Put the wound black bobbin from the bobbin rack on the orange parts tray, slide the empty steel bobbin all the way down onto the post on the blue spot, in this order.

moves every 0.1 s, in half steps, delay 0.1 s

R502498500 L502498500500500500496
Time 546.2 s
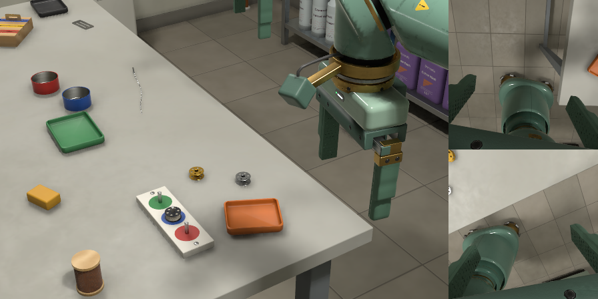C533 R510622535500600500468500595110e565567582 L533618409500600500467500594110e591577368

L493504508500502502500
L480514521500506506487
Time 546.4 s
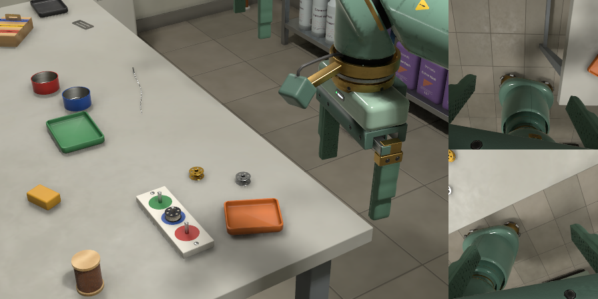C533 R510622535500600500468500595110e565567582 L533618409500600500467500594110e591577368

L463528537499512510500
R500500500 L448538552499518512478
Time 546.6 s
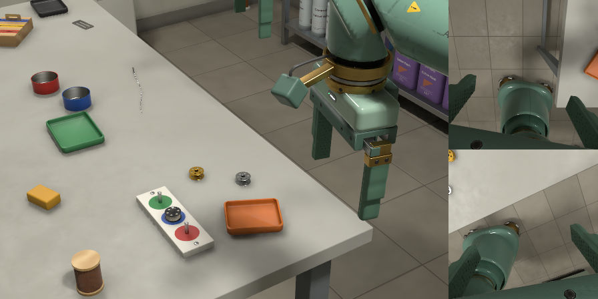C533 R510622535500600500468500595110e565567582 L530620412497600500470499595110e589578368

L439542560501520516500
L435544563501520518490
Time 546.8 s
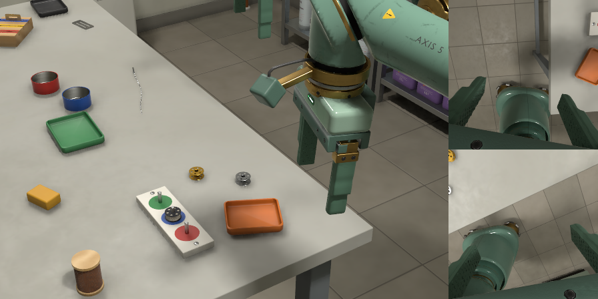C533 R510622535500600500468500595110e565567582 L524625418493600500477499597088e584581371

L435546565501520518500
L435546565501520518491
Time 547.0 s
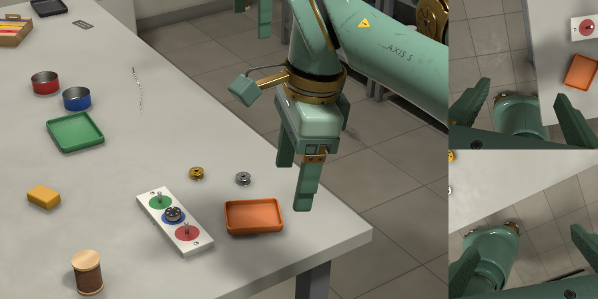C533 R510622535500600500468500595110e565567582 L516630425486599501485497599078e578586375

L435544565501522518500
L435544565501522518491
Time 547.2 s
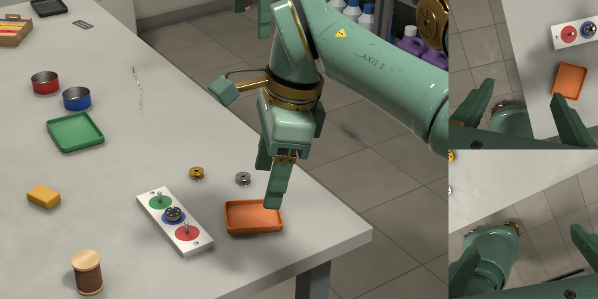C533 R510622535500600500468500595110e565567582 L509635432481598502493497600069e572590380

L435546567499520518500
L435544567498520520491
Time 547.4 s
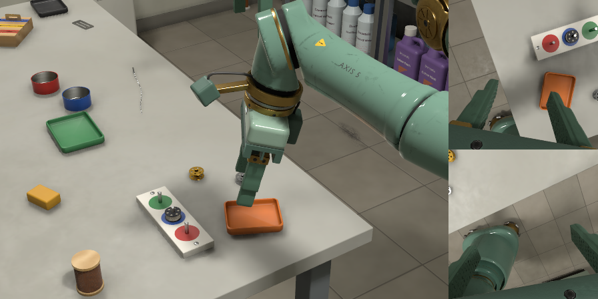C533 R510622535500600500468500595110e565567582 L502640439475597503501497600060e567595385

L435546565500522520500
L435546563501522518491
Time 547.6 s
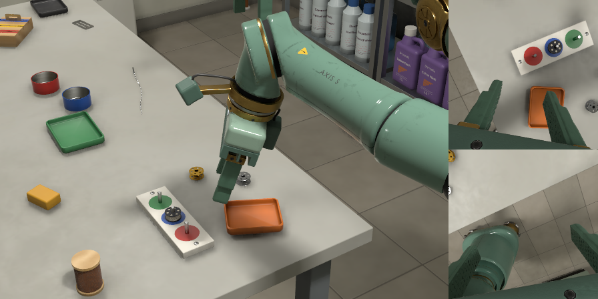C533 R510622535500600500468500595110e565567582 L494645447469595505509498600051e563600392

L440548556501520518500
L448548546501516516500
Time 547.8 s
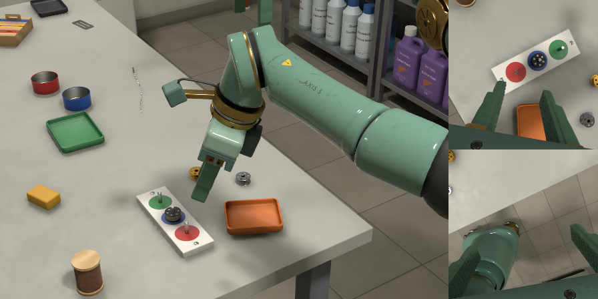C533 R510622535500600500468500595110e565567582 L487651453465593508517498598042e560606398

L462538529501512512500
L479524514499508510500
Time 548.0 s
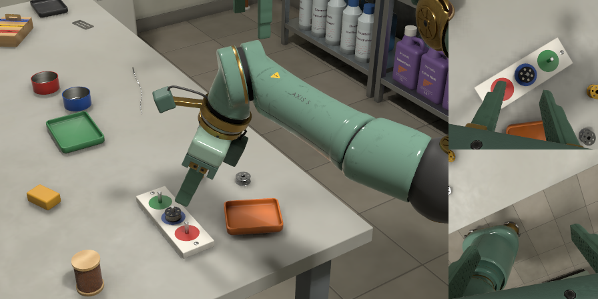C533 R510622535500600500468500595110e565567582 L482656458461591510523499597042e558611403

L492512503500504506500
L498504500
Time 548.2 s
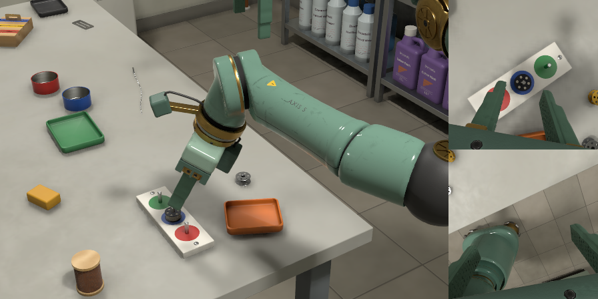C533 R510622535500600500468500595110e565567582 L480659459459590511525500597042e558614405

hold
hold
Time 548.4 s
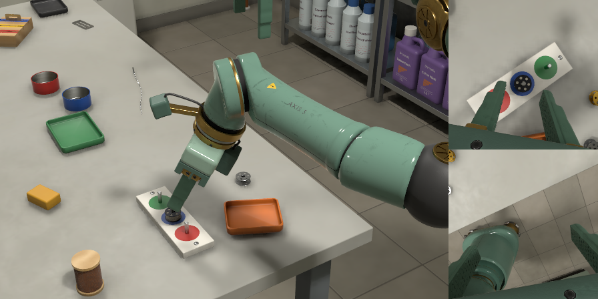C533 R510622535500600500468500595110e565567582 L480659459458590511526500597042e558614405

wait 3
L502496500
hold
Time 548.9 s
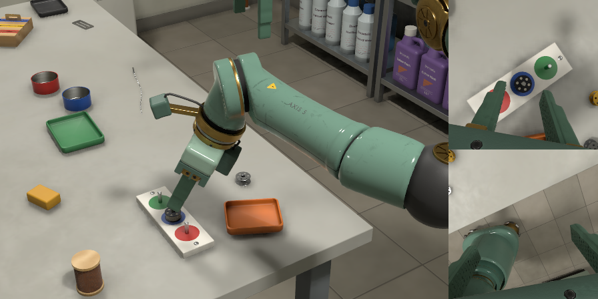C533 R510622535500600500468500595110e565567582 L480659459458590511526500597042e558614405

L502498500
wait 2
L496510502
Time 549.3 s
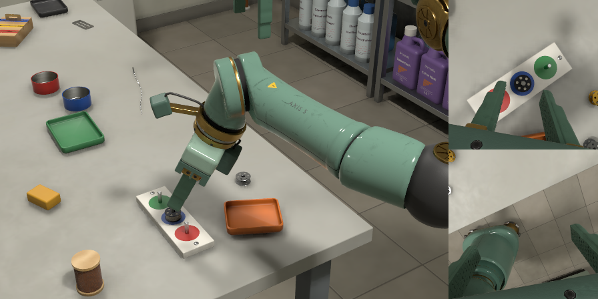C533 R510622535500600500468500595110e565567582 L480659459458590511526500597042e558614405

L492522503
L488532503
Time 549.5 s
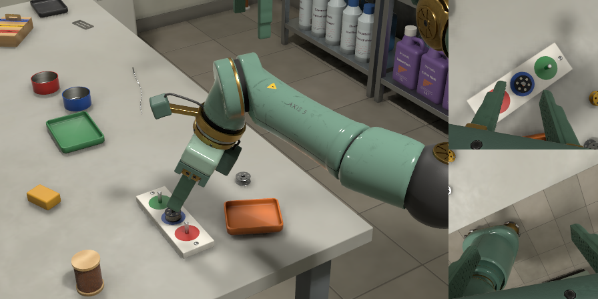C533 R510622535500600500468500595110e565567582 L480659459458590511526500597042e558615406

L488534503
L490526503
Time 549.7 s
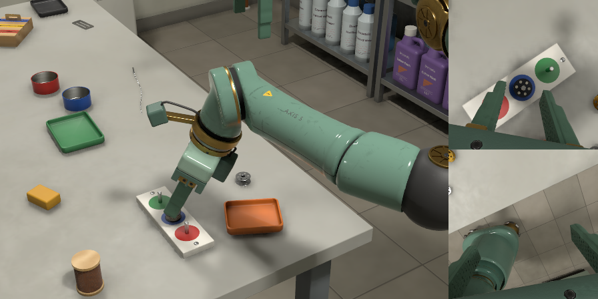C533 R510622535500600500468500595110e565567582 L478663459458590511526500597042e557617407

L494516504
L498506502
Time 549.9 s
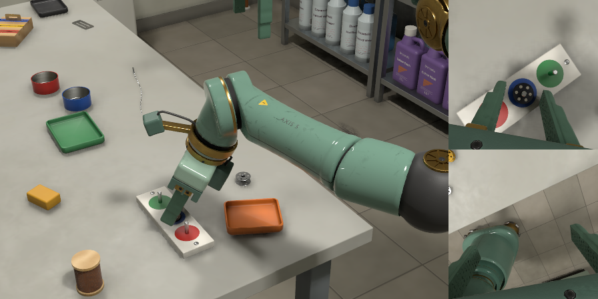C533 R510622535500600500468500595110e565567582 L477667460458590511526500597042e557619409

L500502500
hold
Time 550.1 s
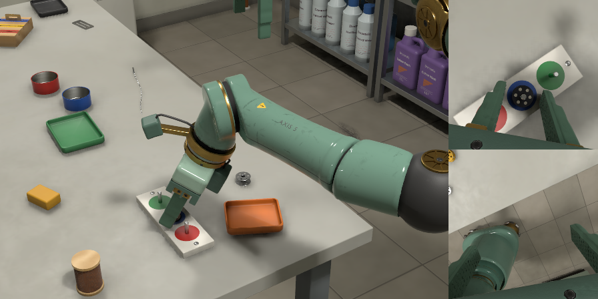C533 R510622535500600500468500595110e565567582 L477667460458590511526500597042e557620409

L500498498500500500460
L502498500500500500460
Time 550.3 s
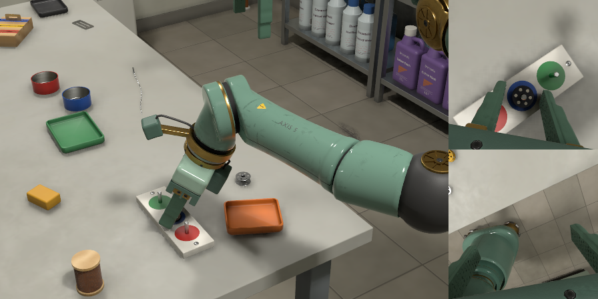C533 R510622535500600500468500595110e565567582 L477668460458590511526500597042e557620409

L502498500500500500469
hold
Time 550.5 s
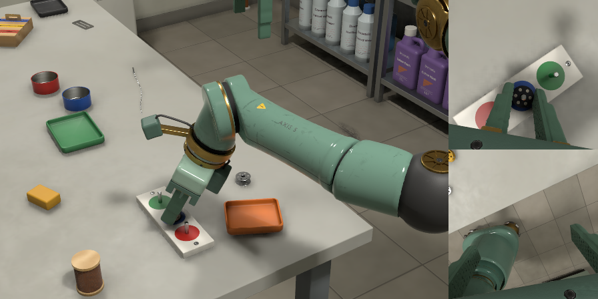C533 R510622535500600500468500595110e565567582 L477668460458590511526500597024e557620409

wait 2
L502490500
L502480500
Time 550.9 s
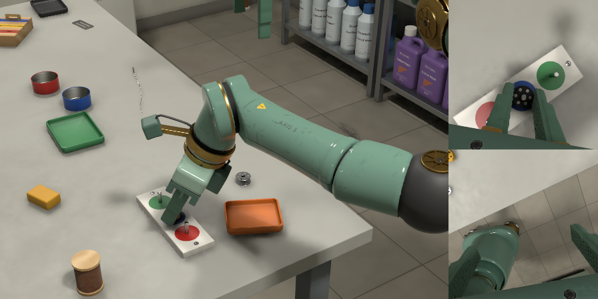C533 R510622535500600500468500595110e565567582 L477668460458590511526500597024e557620409

L502466500
L506458498
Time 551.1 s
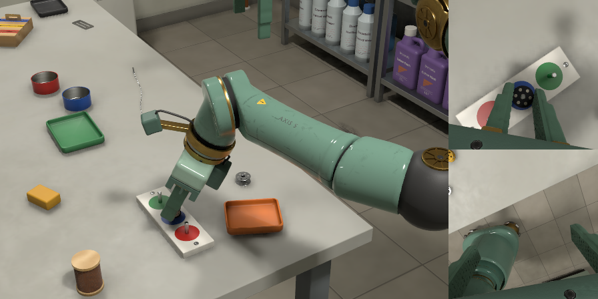C533 R510622535500600500468500595110e565567582 L477665460458590511526500597024e557619409

L524460500
L546466502500502500500
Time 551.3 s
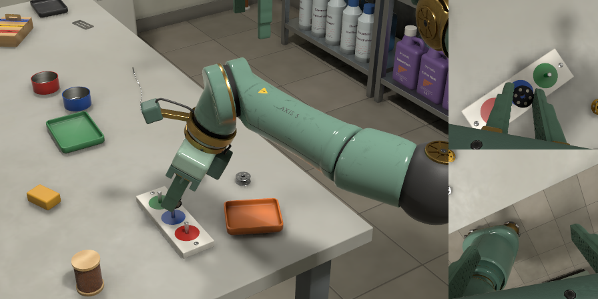C533 R510622535500600500468500595110e565567582 L478660460458590511526500597024e557616409

L574478504500506500500
L596492503500508500500
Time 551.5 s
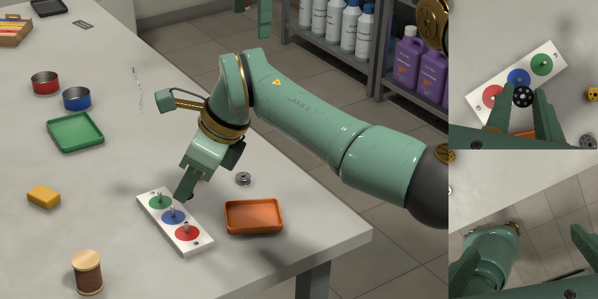C533 R510622535500600500468500595110e565567582 L483657460458590511527500596024e558614405

L602504502500506498500e519484435
L594514503500506496500
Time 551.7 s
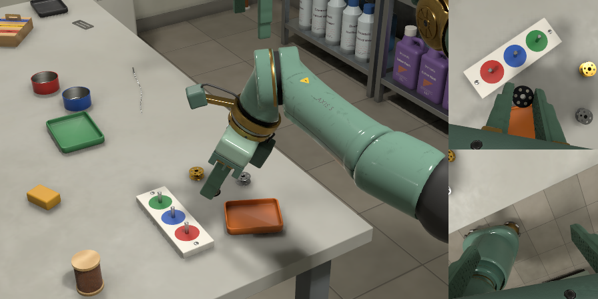C533 R510622535500600500468500595110e565567582 L494656461457589513529501596024e560613397

L566522503
L536524503500504498500
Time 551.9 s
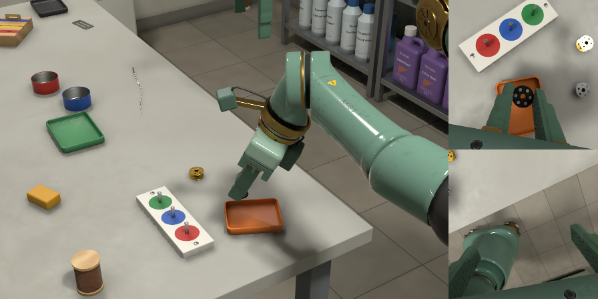C533 R510622535500600500468500595110e565567582 L504658461458590514531500595024e562611391

L516518501
L506506500
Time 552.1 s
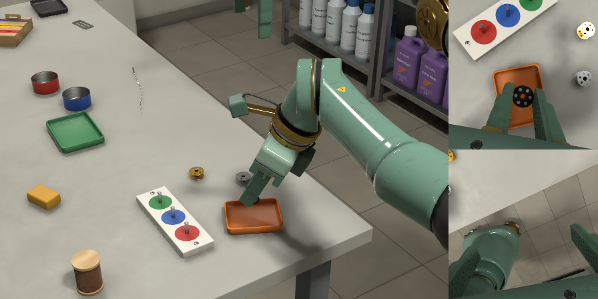C533 R510622535500600500468500595110e565567582 L506661461459590514532500595024e562612389

hold
hold
L500512500
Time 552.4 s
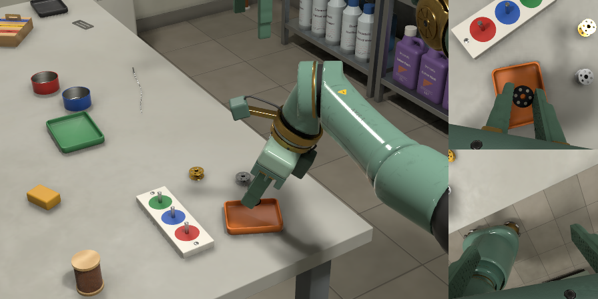C533 R510622535500600500468500595110e565567582 L507661461459590514532500595024e562613389

L500526502
L502530502
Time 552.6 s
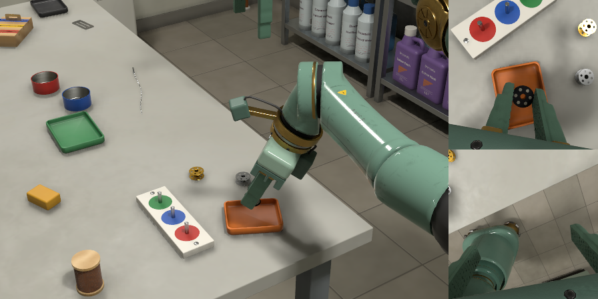C533 R510622535500600500468500595110e565567582 L506662461459590514532500595024e562614389

L502528502
L502524500
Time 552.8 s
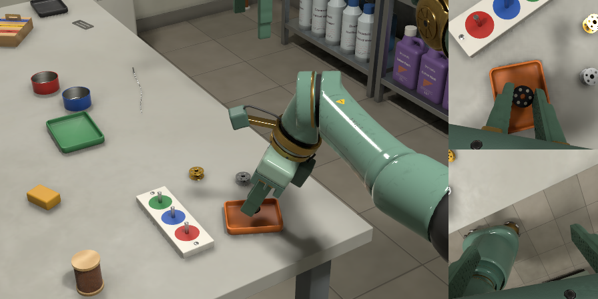C533 R510622535500600500468500595110e565567582 L506666461459590514532500595024e562616389

L500516500500500500510
L500506500
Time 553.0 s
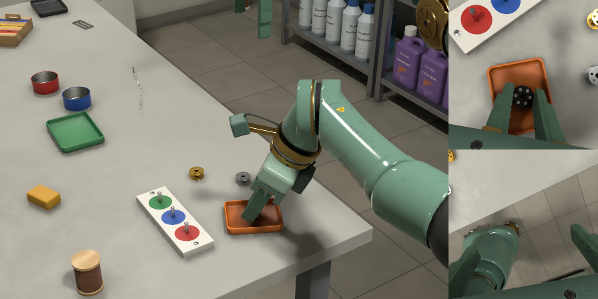C533 R510622535500600500468500595110e565567582 L507669462459590514532500595024e562618389

hold
hold
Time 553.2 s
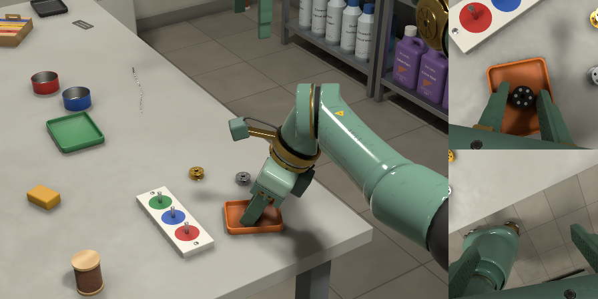C533 R510622535500600500468500595110e565567582 L506670461459590514532500595034e562618389

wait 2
L502482500
L502460504500500500503
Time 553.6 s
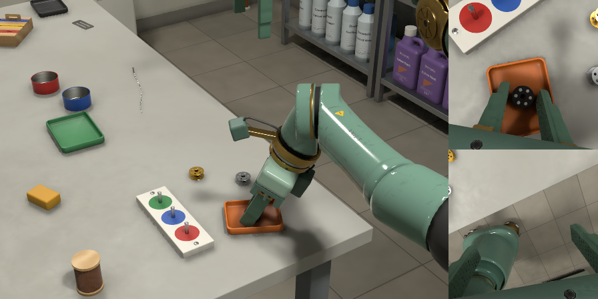C533 R510622535500600500468500595110e565567582 L506670461459590514532500595034e562618389

L502444520500506500500
L505440542500512500509
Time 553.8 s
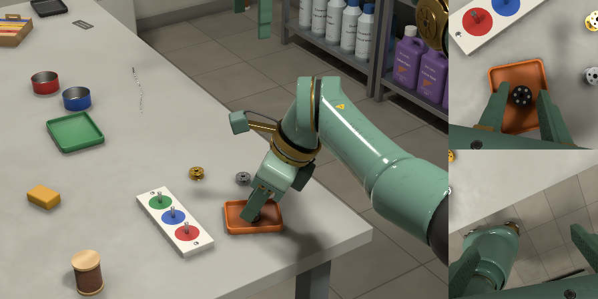C533 R510622535500600500468500595110e565567582 L506665462459590514532500595037e562616389

L505456569500514500500
L506482585498514500500
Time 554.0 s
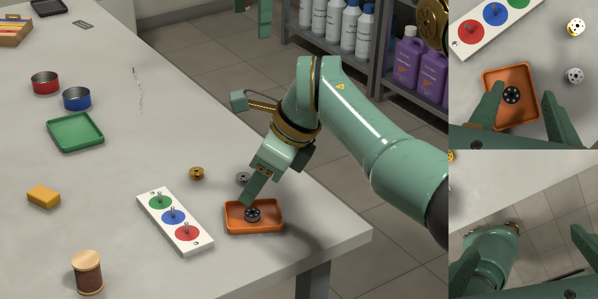C533 R510622535500600500468500595110e565567582 L507659466459590516537500593046e561612392

L504504581500512500500
L505518565502510500500
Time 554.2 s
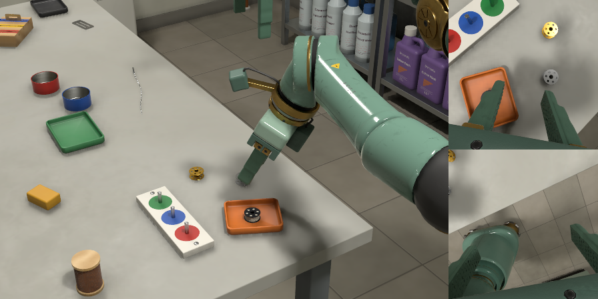C533 R510622535500600500468500595110e565567582 L507657476461590518542500591046e559610400

L503522536
L501516514500504502500
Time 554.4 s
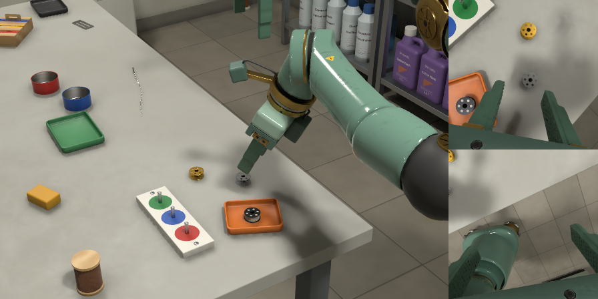C533 R510622535500600500468500595110e565567582 L507659483462590520545500589046e558612406

L502508502
hold
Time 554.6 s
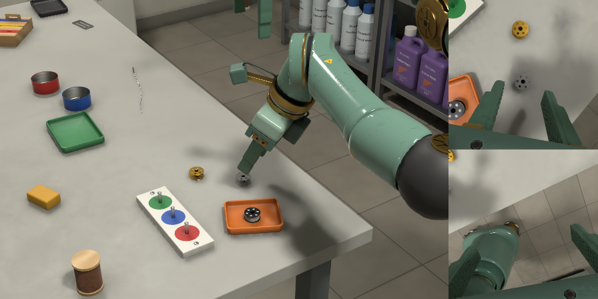C533 R510622535500600500468500595110e565567582 L507661485462590520546500589046e557613407

hold
hold
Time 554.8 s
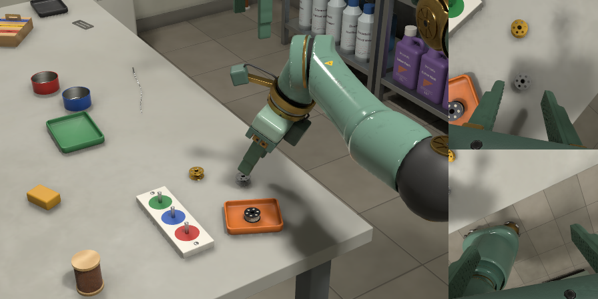C533 R510622535500600500468500595110e565567582 L508661485461590520547500588046e557614407

L494510504
L490524505
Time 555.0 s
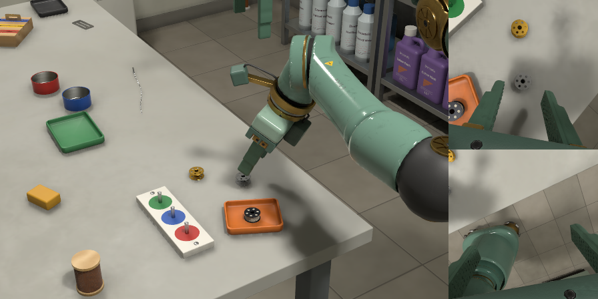C533 R510622535500600500468500595110e565567582 L507661485461590520547500588046e557614407

L487532507
L485534509
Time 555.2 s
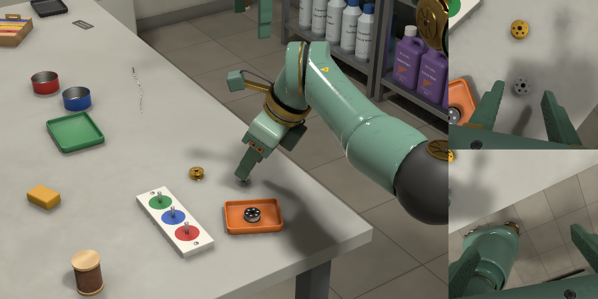C533 R510622535500600500468500595110e565567582 L506665485462590520547500588046e557616408

L487526507
L492518503
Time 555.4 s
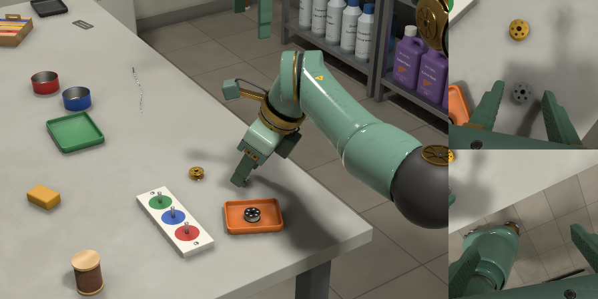C533 R510622535500600500468500595110e565567582 L504669486462590520547500588046e557618410

hold
hold
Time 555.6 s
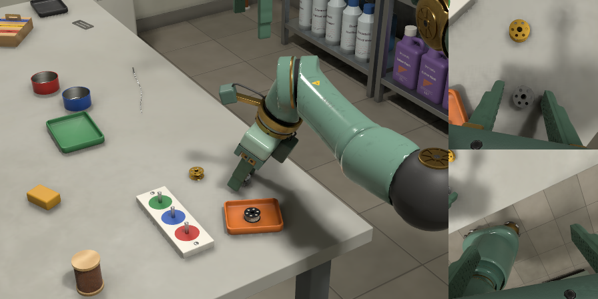C533 R510622535500600500468500595110e565567582 L503670487462590520547500588046e557620411

hold
L502498500500500500460
L500500500500500500460
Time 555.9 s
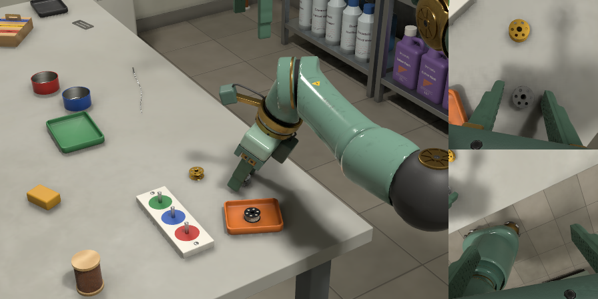C533 R510622535500600500468500595110e565567582 L503670487461590520547500588046e557620411

L500500500500500500460
hold
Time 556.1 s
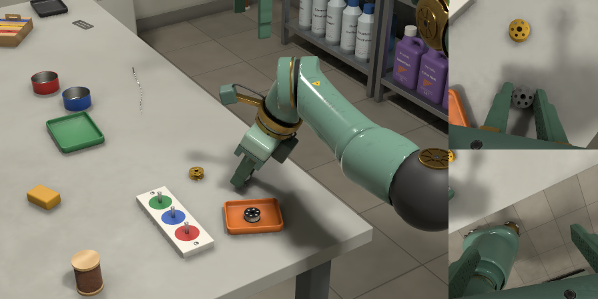C533 R510622535500600500468500595110e565567582 L503670487461590520547500588024e557620411

hold
hold
L502480500
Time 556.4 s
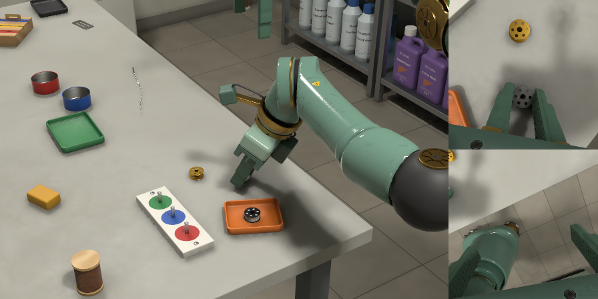C533 R510622535500600500468500595110e565567582 L503670487462590520547500588023e557620411

L500458498500498500500
L487440485500494500500
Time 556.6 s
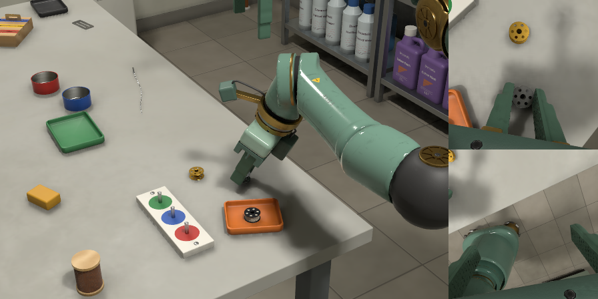C533 R510622535500600500468500595110e565567582 L503667487461590520547500589023e557619411

L470436470500488500500
L452454452500486500500
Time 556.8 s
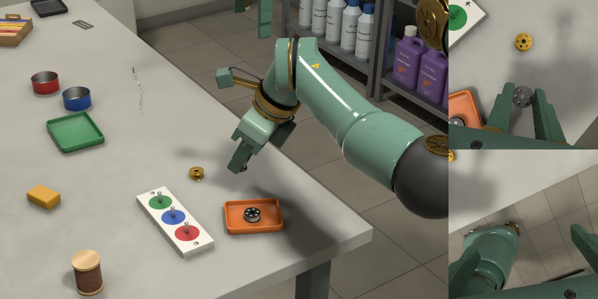C533 R510622535500600500468500595110e565567582 L501661484461590519544500590023e557615410

L437478437500486500500
L429492430500484500500
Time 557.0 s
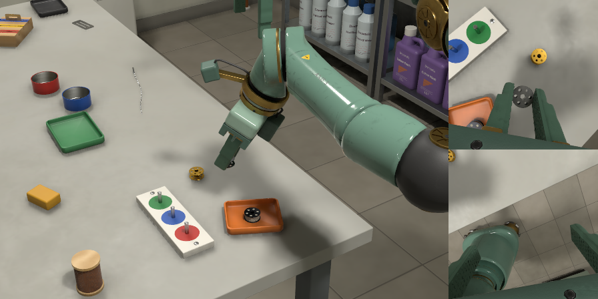C533 R510622535500600500468500595110e565567582 L495657478460590517539500592023e557613410

L429498430500484502500
L435504437500486502500
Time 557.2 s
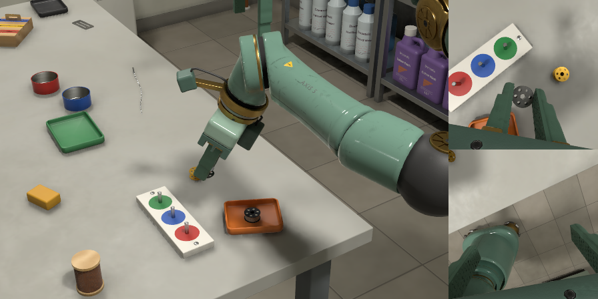C533 R510622535500600500468500595110e565567582 L487656470460590514533500594023e557613409

L444510444500488502500
L463516463500492502500
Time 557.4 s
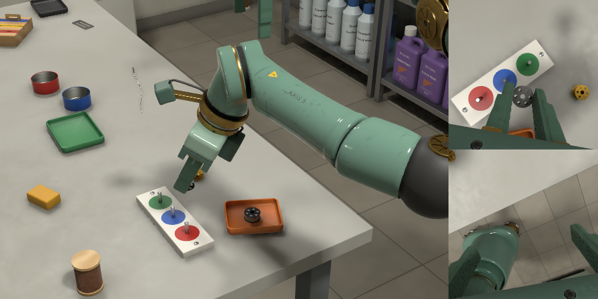C533 R510622535500600500468500595110e565567582 L480657464459590513528500596023e557614409

L483520483500496502500
L496516496
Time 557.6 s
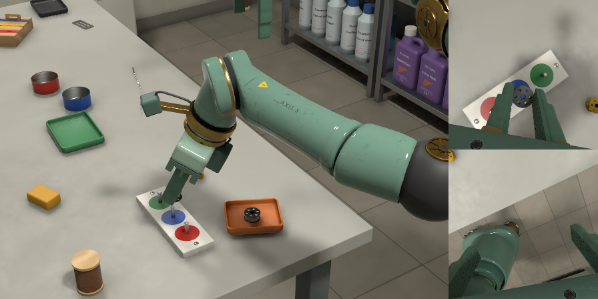C533 R510622535500600500468500595110e565567582 L477659460459590512526500597023e557615410

L500506500
hold
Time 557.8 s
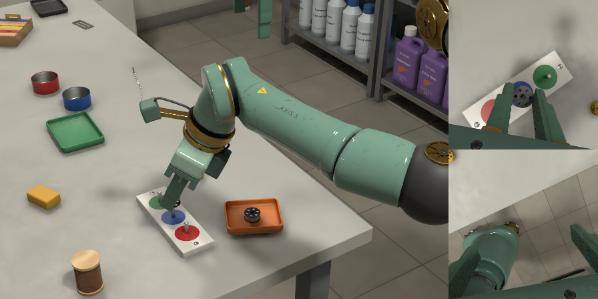C533 R510622535500600500468500595110e565567582 L476661460458590511526500597023e557617409

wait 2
L500500500
L500502500
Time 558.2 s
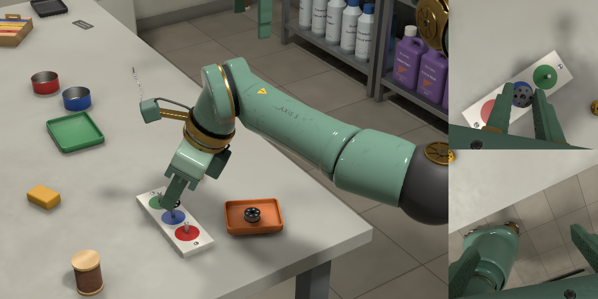C533 R510622535500600500468500595110e565567582 L476661460458590511526500597023e557617410

L502504500
L502508500
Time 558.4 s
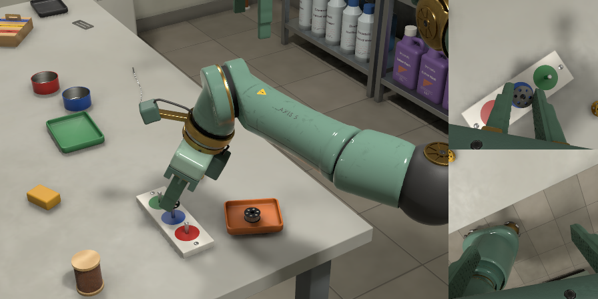C533 R510622535500600500468500595110e565567582 L476661460458590511526500597023e557617410

L502510500
L502510500
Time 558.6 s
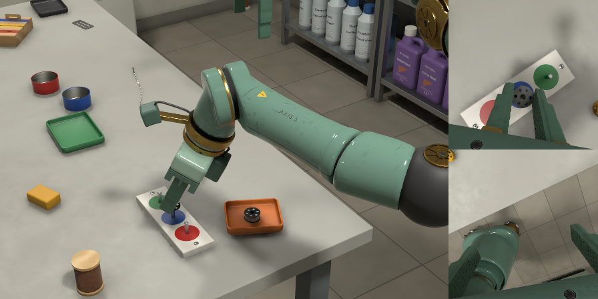C533 R510622535500600500468500595110e565567582 L476663460458590511526500597023e557618410

L500508500
L500508500
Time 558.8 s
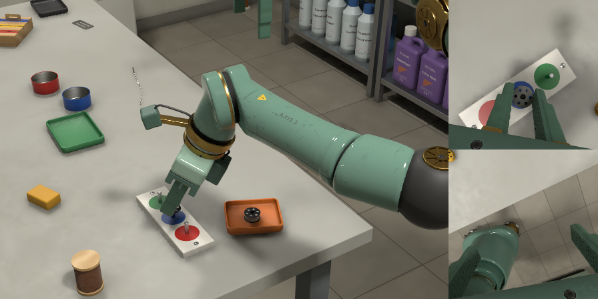C533 R510622535500600500468500595110e565567582 L476664460458590511526500597023e557618409

L502510500
L500510500
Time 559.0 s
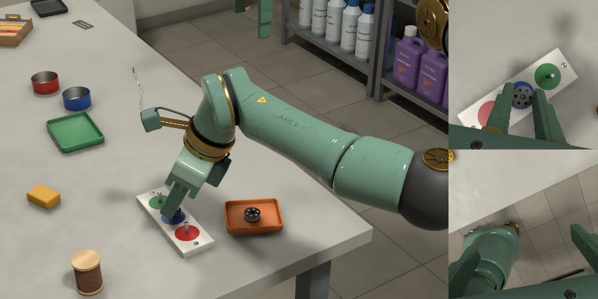C533 R510622535500600500468500595110e565567582 L476665460458590511526500597023e557619410

L500510500
L500510500
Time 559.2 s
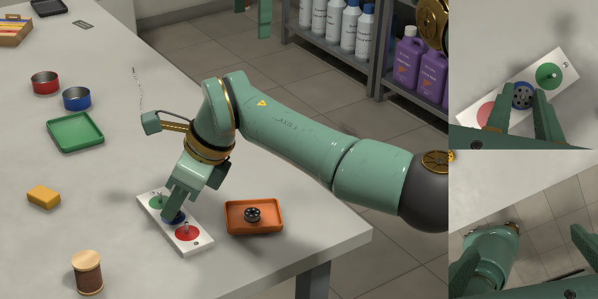C533 R510622535500600500468500595110e565567582 L476666460458590511526500597023e557620409

L500510500
hold
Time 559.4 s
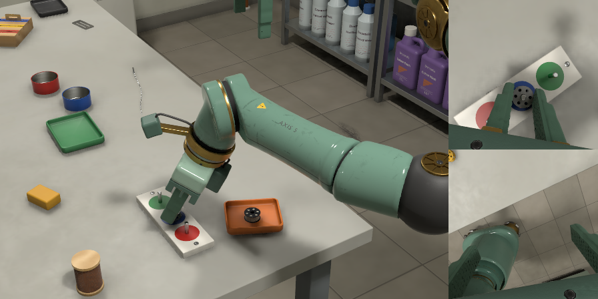C533 R510622535500600500468500595110e565567582 L476667460458590511526500597023e557620410

hold
L500500500500500500514
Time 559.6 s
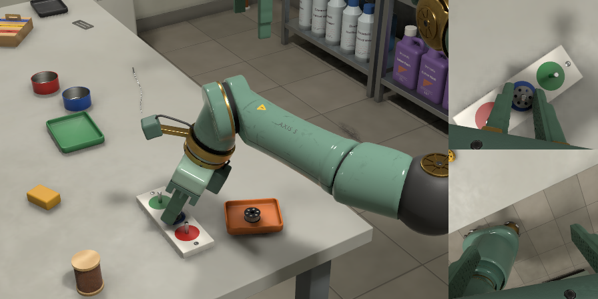C533 R510622535500600500468500595110e565567582 L476668460458590511526500597023e557621410

hold
hold
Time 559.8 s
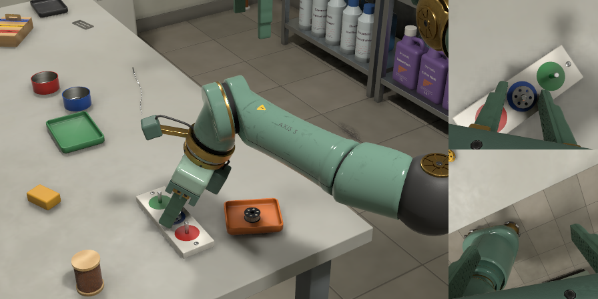C533 R510622535500600500468500595110e565567582 L476668460458590511526500597037e557621410

L502498500
L502496500
L508484499
L516468495500500500509
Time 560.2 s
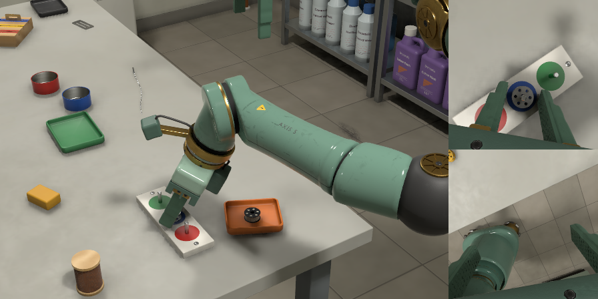C533 R510622535500600500468500595110e565567582 L476668460458590511526500597037e557621410

L525450492e504466472
L531436492500500500524
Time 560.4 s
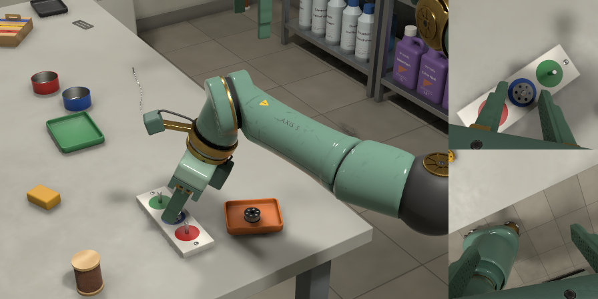C533 R510622535500600500468500595110e565567582 L478664459458590511526500597039e557619407

L535432493
L533436492500500500507
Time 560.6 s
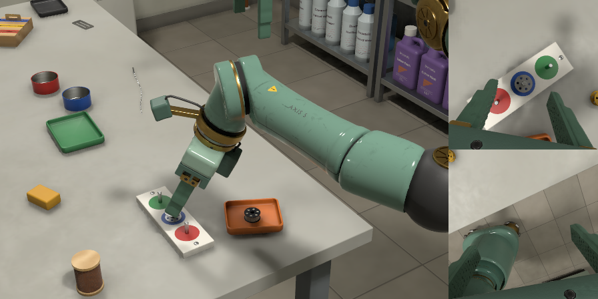C533 R510622535500600500468500595110e565567582 L481658459458590511526500597063e558614404

L525452494
L516468497
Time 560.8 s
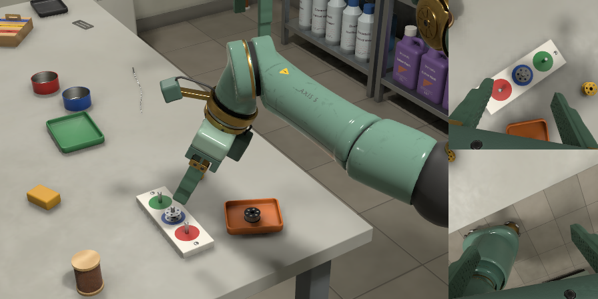C533 R510622535500600500468500595110e565567582 L485651458457590511526500597070e559610401

L506482498
L502494500
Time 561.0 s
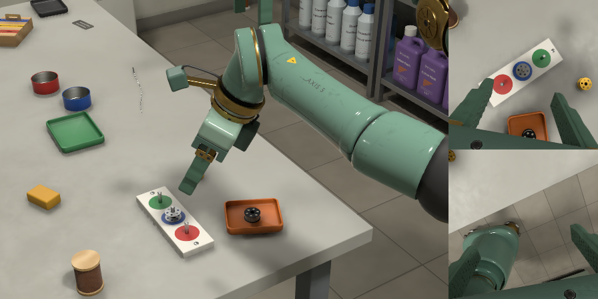C533 R510622535500600500468500595110e565567582 L486647457457590511526500597070e559608399

hold
hold
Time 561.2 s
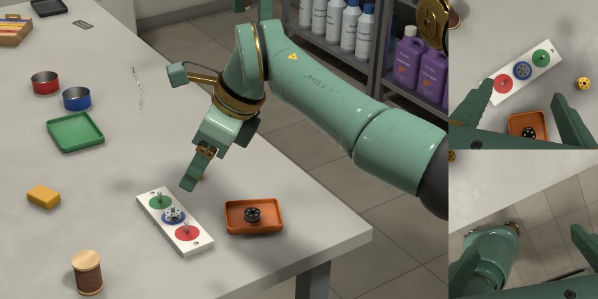C533 R510622535500600500468500595110e565567582 L486646457458590511526500597070e560608399

hold
hold
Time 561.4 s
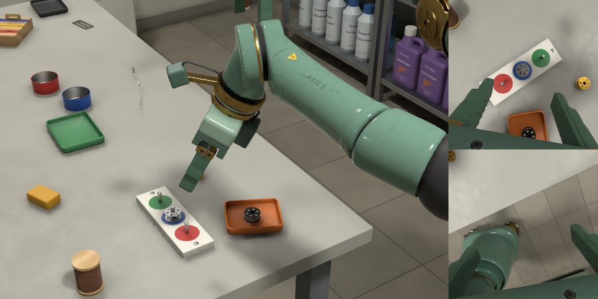C533 R510622535500600500468500595110e565567582 L486646457458590511526500597070e559608399

hold
hold
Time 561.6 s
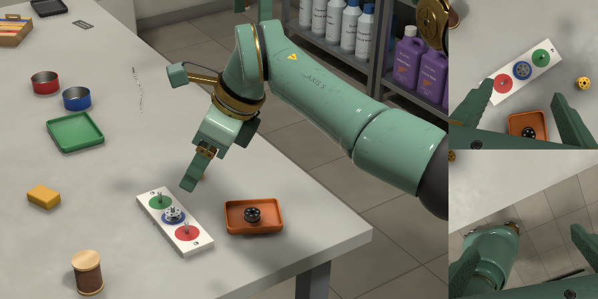C533 R510622535500600500468500595110e565567582 L486646457458590511526500597070e559608399

L502498500
hold
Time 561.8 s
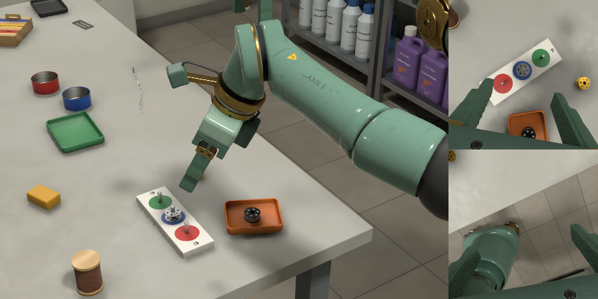C533 R510622535500600500468500595110e565567582 L486646457458590511526500597070e559608399

done
